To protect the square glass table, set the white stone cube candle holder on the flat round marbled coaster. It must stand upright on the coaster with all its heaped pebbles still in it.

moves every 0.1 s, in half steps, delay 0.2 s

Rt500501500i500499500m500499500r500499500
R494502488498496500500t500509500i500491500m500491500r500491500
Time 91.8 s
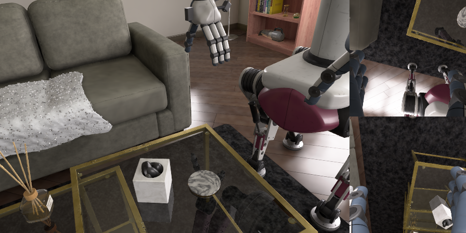C532 R520556428500600500559500419126t500425645i523574647m500574647r477574647e507421409 L568549323500600500442500581126t500576645i523426647m500426647r477426647e609431289

R486506472496490502500t500512500i500488500m500488500r500488500
R476510448494484504500t500511499i500489499m500489499r500489499
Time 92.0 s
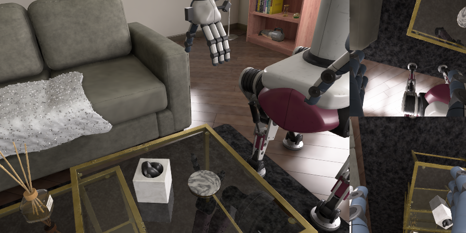C532 R520556428500600500559500419126t500425645i523573647m500573647r477573647e507421409 L568549323500600500442500581126t500576645i523426647m500426647r477426647e609431289

R466514426490478506500t500508499i500497499m500497499r500497499
R457516412488474508500t500503500i500496500m500496500r500496500
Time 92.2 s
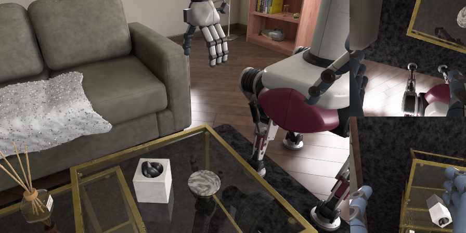C532 R518557424499600498562499422112t500434646i523563647m500563647r477563647e508421409 L568549323500600500442500581126t500576645i523426647m500426647r477426647e609431289

R453518406488472508500t500504502i500495501m500495501r500495501
R455518402488472506500t500498500i500497500m500497500r500497500
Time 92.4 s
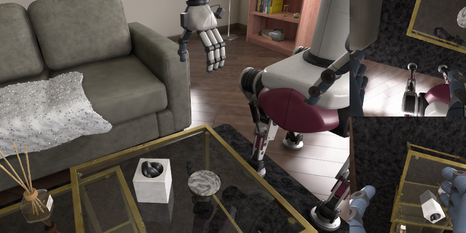C532 R514558415497600494569498428105t500438645i523561646m500561646r477561646e510422407 L568549323500600500442500581126t500576645i523426647m500426647r477426647e609431289

R453518402488474506500t500502500i500499500m500499500r500499500
R453518402488474508500t500512501i500494501m500494501r500494501
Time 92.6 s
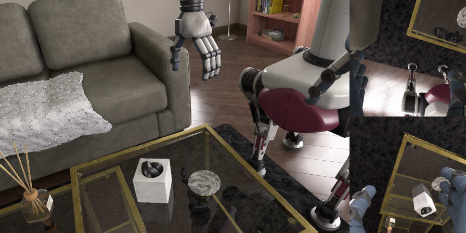C532 R509560405496599490576497435102t500439646i523558647m500558647r477558647e511423405 L568549323500600500442500581126t500576645i523426647m500426647r477426647e609431289

R453518402488472508500t500502499i500501500m500501500r500501500
R453518402488472508500t500507500i500497500m500497500r500497500
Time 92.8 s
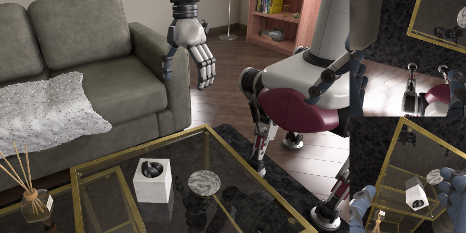C532 R504562394495599486582496443101t500439646i523557647m500557647r477557647e510425405 L568549323500600500442500581126t500576645i523426647m500426647r477426647e609431289

R453520404486474508500t500496498i500503499m500503499r500503499
R455522404486474508500t500496499
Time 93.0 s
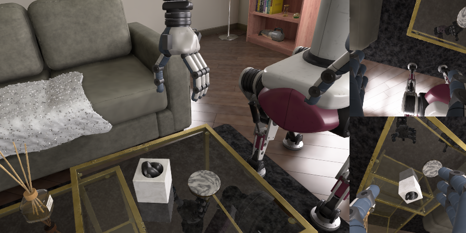C532 R499564383494598481588496452094t500444646i523556647m500556647r477556647e509428404 L568549323500600500442500581126t500576645i523426647m500426647r477426647e609431289

R453526404486472508500
R455534410488472506500
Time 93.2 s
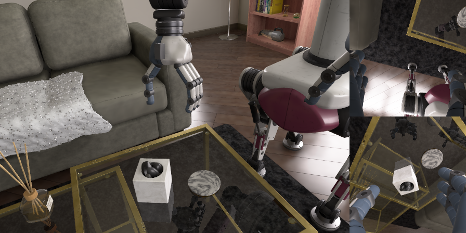C532 R494567373493597476592497461095t500443645i523556647m500556647r477556647e507432404 L568549323500600500442500581126t500576645i523426647m500426647r477426647e609431289

R459544418488474506500t500499500
R468548438488478506500
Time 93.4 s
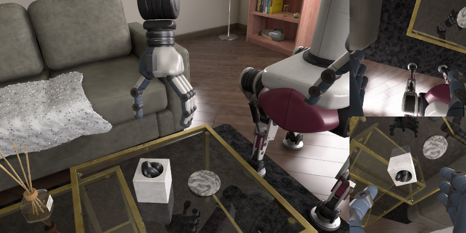C532 R489570362494595471596498471099t500441645i523557647m500557647r477557647e503437405 L568549323500600500442500581126t500576645i523426647m500426647r477426647e609431289

R482548464490482506500
R494534484494488504500
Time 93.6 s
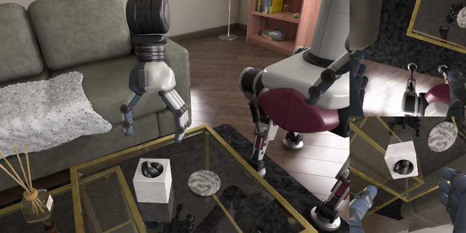C532 R485575354495594467598498481100t500440645i523558646m500558646r477558646e499446406 L568549323500600500442500581126t500576645i523426647m500426647r477426647e609431289

hold
R500502498
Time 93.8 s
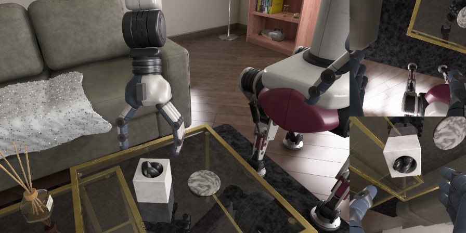C532 R484579351495593464599500487100t500440645i523558646m500558646r477558646e497453408 L568549323500600500442500581126t500576645i523426647m500426647r477426647e609431289

hold
hold
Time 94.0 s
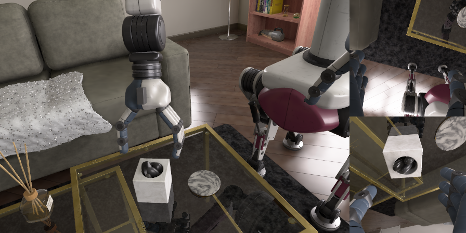C532 R483580351495593463599500488100t500440645i523558646m500558646r477558646e496456408 L568548323500600500442500581126t500576645i523426647m500426647r477426647e609431289

hold
R500518500
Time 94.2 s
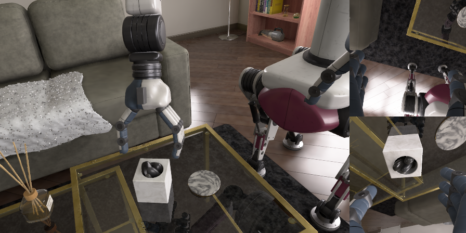C532 R483580351495593463599500488100t500440645i523558646m500558646r477558646e496456408 L568549323500600500442500581126t500576645i523426647m500426647r477426647e609431289

R500540500t500505500i500495500m500495500r500495500
R500564502t500506500
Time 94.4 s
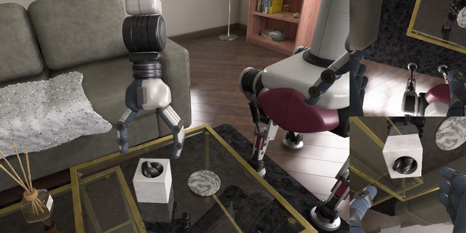C532 R483580350495593463599500488100t500440645i523558646m500558646r477558646e496456408 L568549323500600500442500581126t500576645i523426647m500426647r477426647e609431289

R498574500t500505500i500495500m500495500r500495500
R500572500
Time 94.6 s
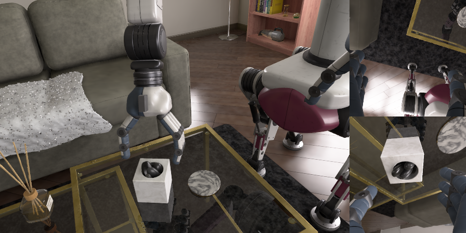C532 R483586351496593463599500488096t500442645i523556646m500556646r477556646e496460408 L568549323500600500442500581126t500576645i523426647m500426647r477426647e609431289

R500564500t500502500
R500546502t500501500i500498500m500498500r500498500
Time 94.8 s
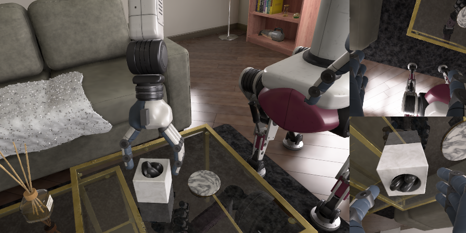C532 R483594351496593463599500488090t500445645i523553646m500553646r477553646e496468408 L568549323500600500442500581126t500576645i523426647m500426647r477426647e609431289

R500530502t500508501i500494501m500494501r500494501
R498514500t500502500i500498500m500498500r500498500
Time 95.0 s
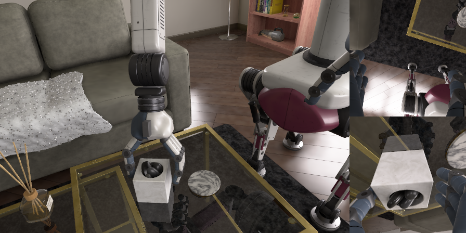C532 R483600351496593463599500488089t500445645i523552646m500552646r477552646e497475409 L568549323500600500442500581126t500576645i523426647m500426647r477426647e609431289

R500506500t500500499i500501500m500501500r500501500
Rt500498500
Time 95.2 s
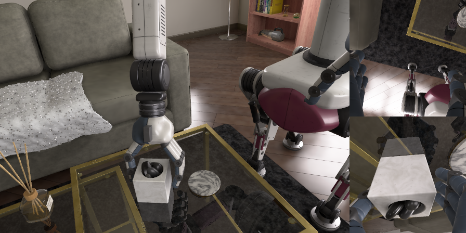C532 R483603351496593463599500488084t500448645i523550647m500550647r477550647e497479410 L568548323500600500442500581126t500576645i523426647m500426647r477426647e609431289

Rt500502500i500496500m500496500r500496500
Rt500505500
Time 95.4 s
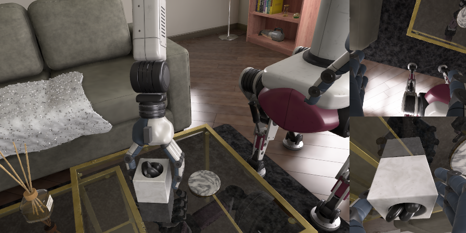C532 R483603351495593463599500488085t500448645i523550647m500550647r477550647e497480410 L568549323500600500442500581126t500576645i523426647m500426647r477426647e609431289

Rt500506500i500495500m500495500r500495500
Ri500495500m500495500r500495500
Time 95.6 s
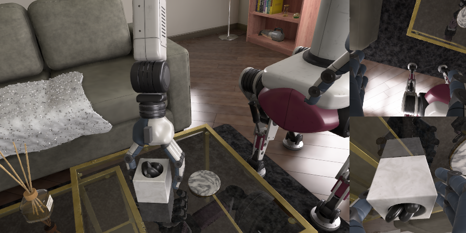C532 R483603351495593463599500488083t500448645i523549647m500549647r477549647e497480410 L568549323500600500442500581126t500576645i523426647m500426647r477426647e609431289

Rt500498500i500495500m500495500r500495500
Ri500495500m500495500r500495500
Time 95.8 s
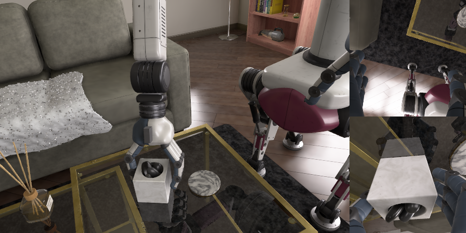C532 R483603351495593463599500488078t500451645i523546647m500546647r477546647e497480410 L568549323500600500442500581126t500576645i523426647m500426647r477426647e609431289

Ri500495500m500495500r500495500
Ri500495500m500495500r500495500
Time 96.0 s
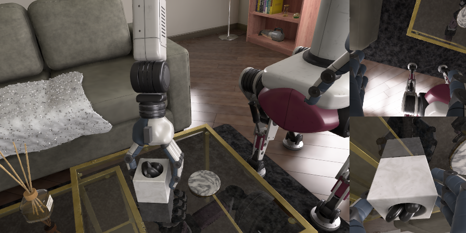C532 R483603351495593463599500487075t500449645i523542647m500542647r477542647e497480410 L568549323500600500442500581126t500576645i523426647m500426647r477426647e609431289

Ri500495500m500495500r500495500
Ri500495500m500495500r500495500
Ri500495500m500499500r500499500
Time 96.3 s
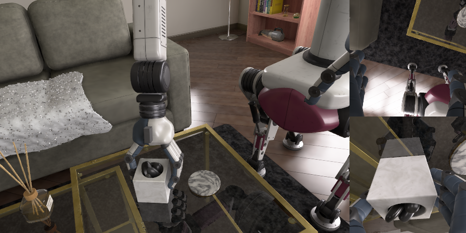C532 R483603351495593463599500487073t500449645i523539647m500539647r477539647e497480410 L568549323500600500442500581126t500576645i523426647m500426647r477426647e609431289

Rt500515499i500494499m500494499r500494499
Rt500529497i500488498m500488498r500488498
Rt500538492i500482496m500482496r500482496
R498498500t500536493
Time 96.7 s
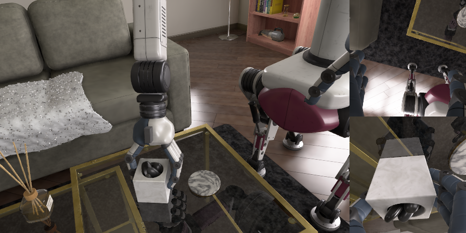C532 R484603351495593463599500488070t500450645i523537647m500537647r477537647e497480410 L568549323500600500442500581126t500576645i523426647m500426647r477426647e609431289

R500490500t500536492i500480496m500480496r500480496
R500480500
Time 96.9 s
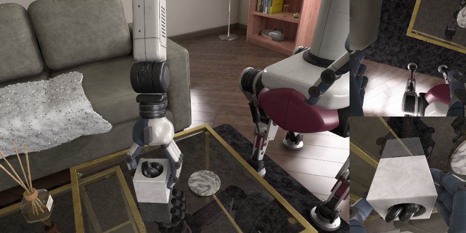C532 R483603351496593463599500488067t500452645i523537647m500537646r477537646e497480410 L568549323500600500442500581126t500576645i523426647m500426647r477426647e609431289

R500464498
R498452496498500502500
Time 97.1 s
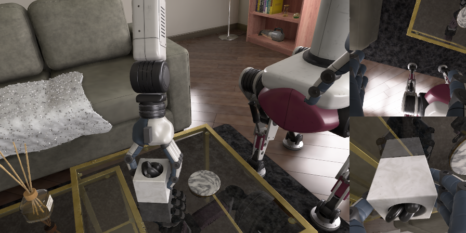C532 R483603351496593463599500488067t500453645i523537647m500537646r477537646e497480410 L568549323500600500442500581126t500576645i523426647m500426647r477426647e609431289

R500450500
R500462504
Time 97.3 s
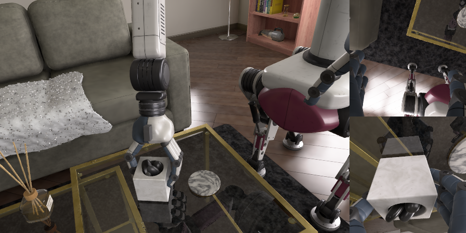C532 R483601351496593463599500487067t500453645i523537647m500537646r477537646e497477409 L567549323500600500442500581126t500576645i523426647m500426647r477426647e609431289

R500476502
hold
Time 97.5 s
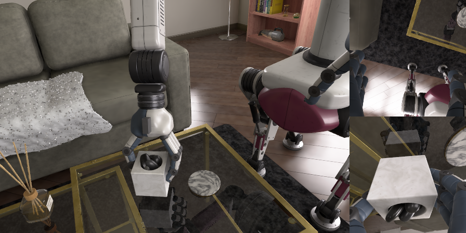C532 R483596351495593463599500487067t500453645i523537647m500537646r477537646e497472409 L568548323500600500442500581126t500576645i523426647m500426647r477426647e609431289

hold
R500492500
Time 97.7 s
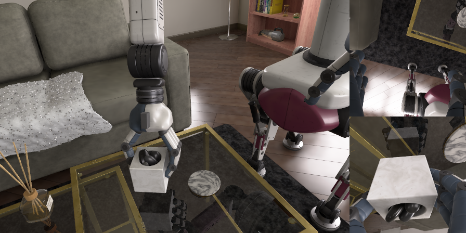C532 R483594351495593463599500488067t500453645i523537647m500537646r477537646e496469408 L568548323500600500442500581126t500576645i523426647m500426647r477426647e609431289

hold
hold
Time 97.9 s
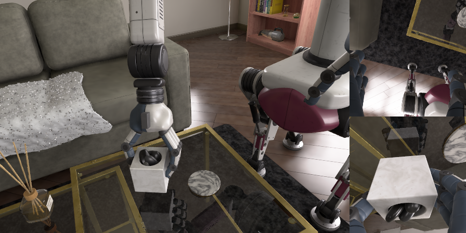C532 R483594351495593463599500488067t500453645i523537647m500537646r477537646e496470408 L567549323500600500442500581126t500576645i523426647m500426647r477426647e609431289

hold
hold
hold
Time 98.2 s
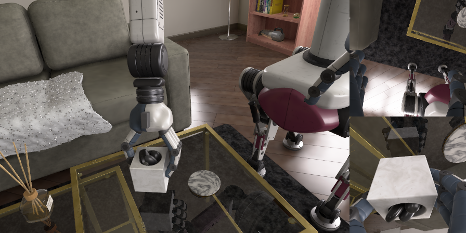C532 R483594351495593463599500488067t500453645i523537647m500537646r477537646e496469408 L568549323500600500442500581126t500576645i523426647m500426647r477426647e609431289

hold
Re506500494
Re506500492
Re506500492
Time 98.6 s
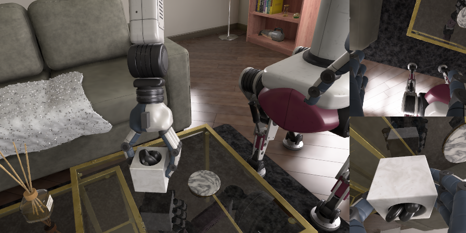C532 R483594351495593463599500488067t500453645i523537647m500537646r477537646e496470408 L568549323500600500442500581126t500576645i523426647m500426647r477426647e609431289

Re506498492
R506492502
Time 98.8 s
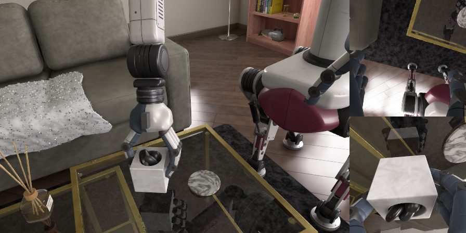C532 R483594351495593463599500488067t500453645i523537647m500537646r477537646e497470408 L568549323500600500442500581126t500576645i523426647m500426647r477426647e609431289

R518492504
R536492506e512488482
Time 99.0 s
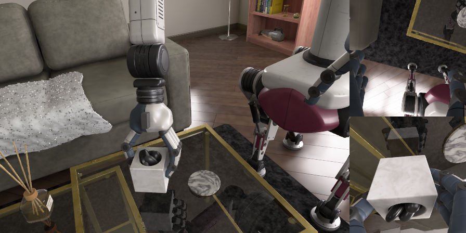C532 R483594351495593463599500488067t500453645i523537647m500537646r477537646e497470408 L568549323500600500442500581126t500576645i523426647m500426647r477426647e609431289

R554490506e512486480
R572492508e516482478
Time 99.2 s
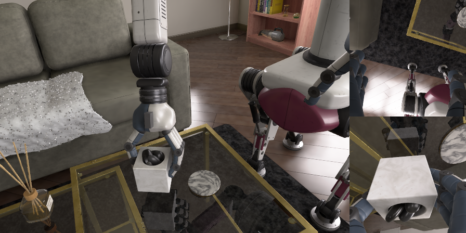C532 R486594351496593463599500488067t500453645i523537647m500537646r477537646e497469407 L568549323500600500442500581126t500576645i523426647m500426647r477426647e609431289

R590494515e522482472
R588494513e526486472
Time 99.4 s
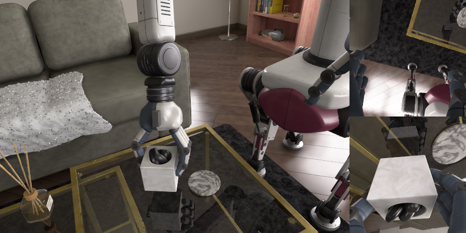C532 R491594351496592462599499488067t500453645i523537647m500537646r477537646e499468406 L568549323500600500442500581126t500576645i523426647m500426647r477426647e609431289

R576498510e528496472
R566510508
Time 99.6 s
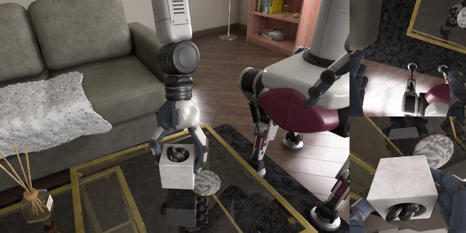C532 R501594353495593463599500488067t500453645i523537647m500537646r477537646e501466403 L568549323500600500442500581126t500576645i523426647m500426647r477426647e609431289

R546516506
R524516504
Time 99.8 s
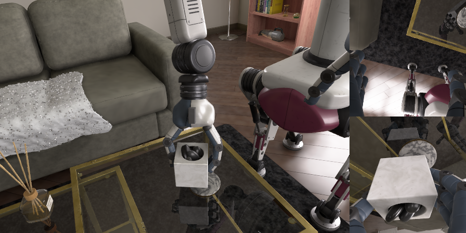C532 R509595353495593463599500488067t500453645i523537647m500537646r477537646e504465400 L568549323500600500442500581126t500576645i523426647m500426647r477426647e609431289

R510514504e500524502
R502510502
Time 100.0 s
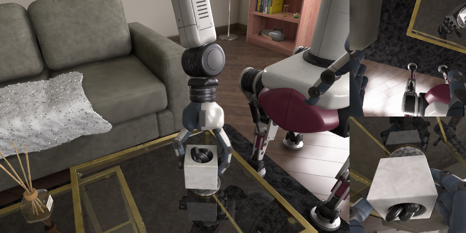C532 R513598354495593463599500488067t500453645i523537647m500537646r477537646e506467398 L568549323500600500442500581126t500576645i523426647m500426647r477426647e609431289

R500506502
R502502502
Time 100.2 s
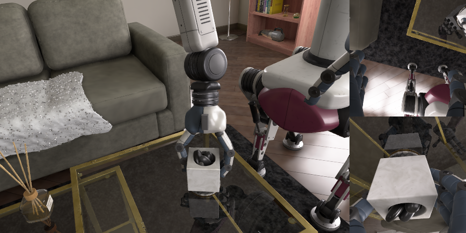C532 R513600354495593463599500488067t500453645i523537647m500537646r477537646e507470399 L568549323500600500442500581126t500576645i523426647m500426647r477426647e609431289

R500498500
hold
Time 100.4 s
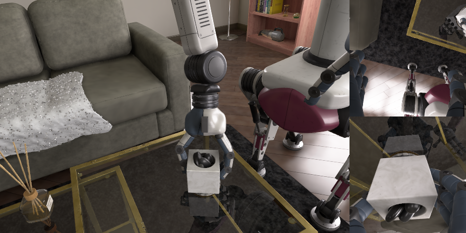C532 R513601354495593463599500488067t500453645i523537647m500537646r477537646e507472399 L568549323500600500442500581126t500576645i523426647m500426647r477426647e609431289

hold
R500506500t500520498i500489499m500489499r500489499
Rt500502500i500499500m500499500r500499500
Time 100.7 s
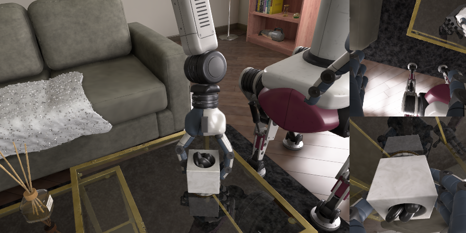C532 R513601354496593463599500488067t500453645i523537647m500537646r477537646e507472399 L568549323500600500442500581126t500576645i523426647m500426647r477426647e609431289

Rt500499500i500501500m500501500r500501500
R500504500t500498500i500503500m500503500r500503500
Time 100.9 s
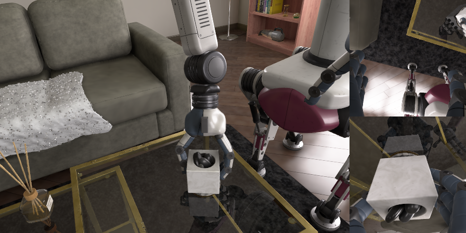C532 R513602354496593463599500488067t500452645i523537647m500537646r477537646e507472399 L568549323500600500442500581126t500576645i523426647m500426647r477426647e609431289

Rt500497500i500503500m500503500r500503500
Rt500494500i500510500m500510500r500510500
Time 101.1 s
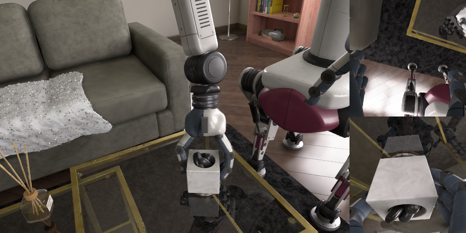C532 R513602354496593463599500488070t500451644i523539647m500539646r477539646e507472399 L568549323500600500442500581126t500576645i523426647m500426647r477426647e609431289

Rt500492500i500512500m500511500r500511500
Rt500496500i500509500
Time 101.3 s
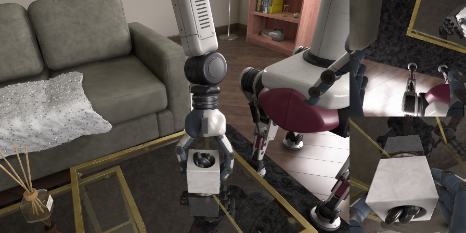C532 R513602354495593463599500488074t500449644i523540647m500540647r477541647e507472399 L568549323500600500442500581126t500576645i523426647m500426647r477426647e609432289

Rt500501500
hold
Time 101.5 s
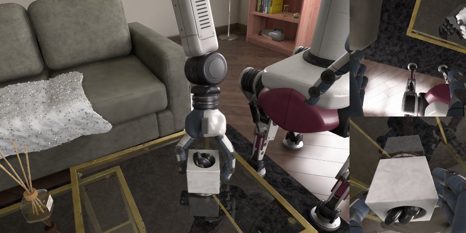C532 R513602354495593463599500488086t500445645i523548647m500548647r477548647e507473399 L568549323500600500442500581126t500576645i523426647m500426647r477426647e609431289

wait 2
R500492500t500495500i500507500m500507500r500507500
R500480500t500490500i500512500m500512500r500512500
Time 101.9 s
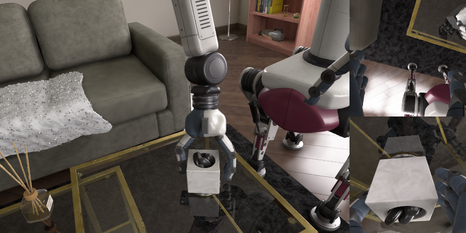C532 R513602354495593463599500488087t500446645i523551647m500550647r477550647e507473399 L568549323500600500442500581126t500576645i523426647m500426647r477426647e609431289

R498460500i500510500
R498440500t500493500m500506500r500506500
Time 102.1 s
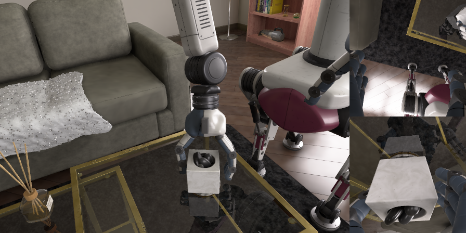C532 R513602354495593463599500488088t500446645i523552647m500552647r477552647e507472399 L568549323500600500442500581126t500576645i523426647m500426647r477426647e609431289

R500424500
R502414498
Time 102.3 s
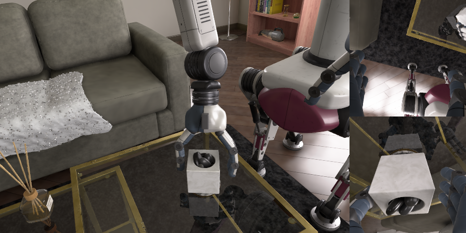C532 R513598354495593463599500488103t500440645i523560647m500560647r477560647e506468399 L568549323500600500442500581126t500576645i523426647m500426647r477426647e609431289

R500410498e500412506
R500416500
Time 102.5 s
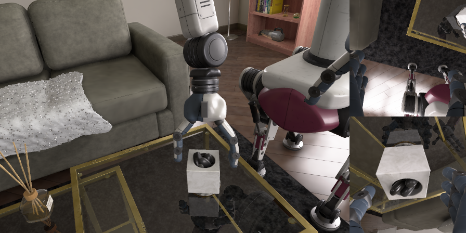C532 R513590354495593463599500488107t500437645i523561647m500562647r477562647e506460398 L568549323500600500442500581126t500576645i523426647m500426647r477426647e609431289

R500430500
R500448500
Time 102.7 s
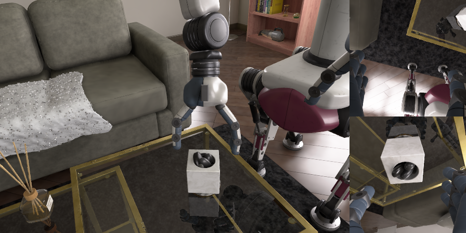C532 R513580354495593463599500488108t500436645i523562647m500562647r477562647e507451399 L568549323500600500442500581126t500576645i523426647m500426647r477426647e609431289

R500468500
R500486500
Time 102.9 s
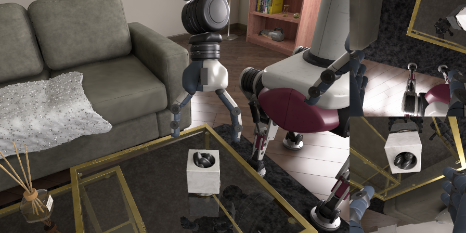C532 R513573354495593463599500487109t500436645i523562647m500562647r477562647e507443399 L568549323500600500442500581126t500576645i523426647m500426647r477426647e609431289

hold
hold
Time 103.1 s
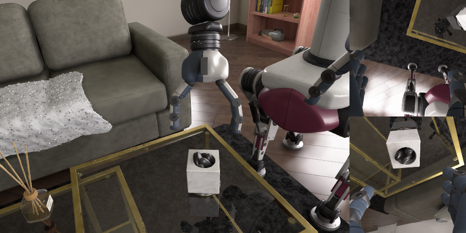C532 R513569354495593463599500488109t500436645i523562647m500562647r477562647e508439400 L568549323500600500442500581126t500576645i523426647m500426647r477426647e609431289

hold
hold
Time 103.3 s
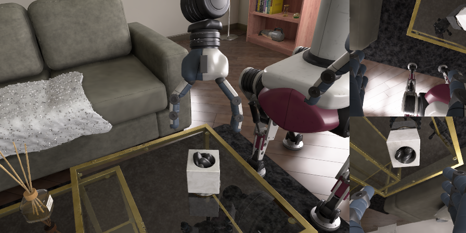C532 R513568354495593463599500488109t500436645i523562647m500562647r477562647e508439400 L568549323500600500442500581126t500576645i523426647m500426647r477426647e609431289

hold
hold
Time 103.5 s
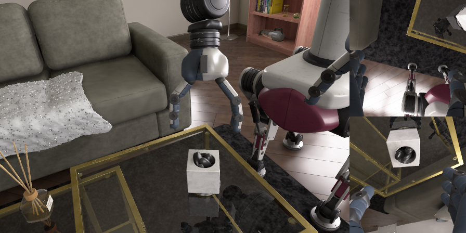C532 R513568354495593463599500488109t500436645i523562647m500562647r477562647e508439400 L568549323500600500442500581126t500576645i523426647m500426647r477426647e609431289

hold
hold
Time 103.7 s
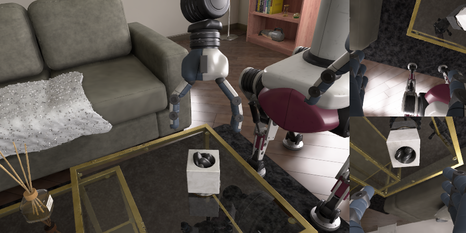C532 R513568354495593463599500488109t500436645i523562647m500562647r477562647e508439400 L568549323500600500442500581126t500576645i523426647m500426647r477426647e609431289

hold
hold
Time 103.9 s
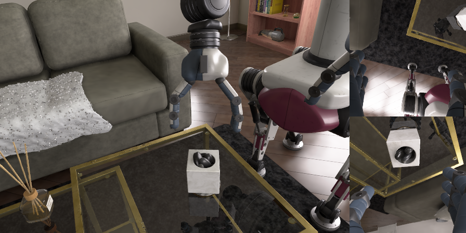C532 R513568354495593463599500488109t500436645i523562647m500562647r477562647e508439400 L568549323500600500442500581126t500576645i523426647m500426647r477426647e609431289

done
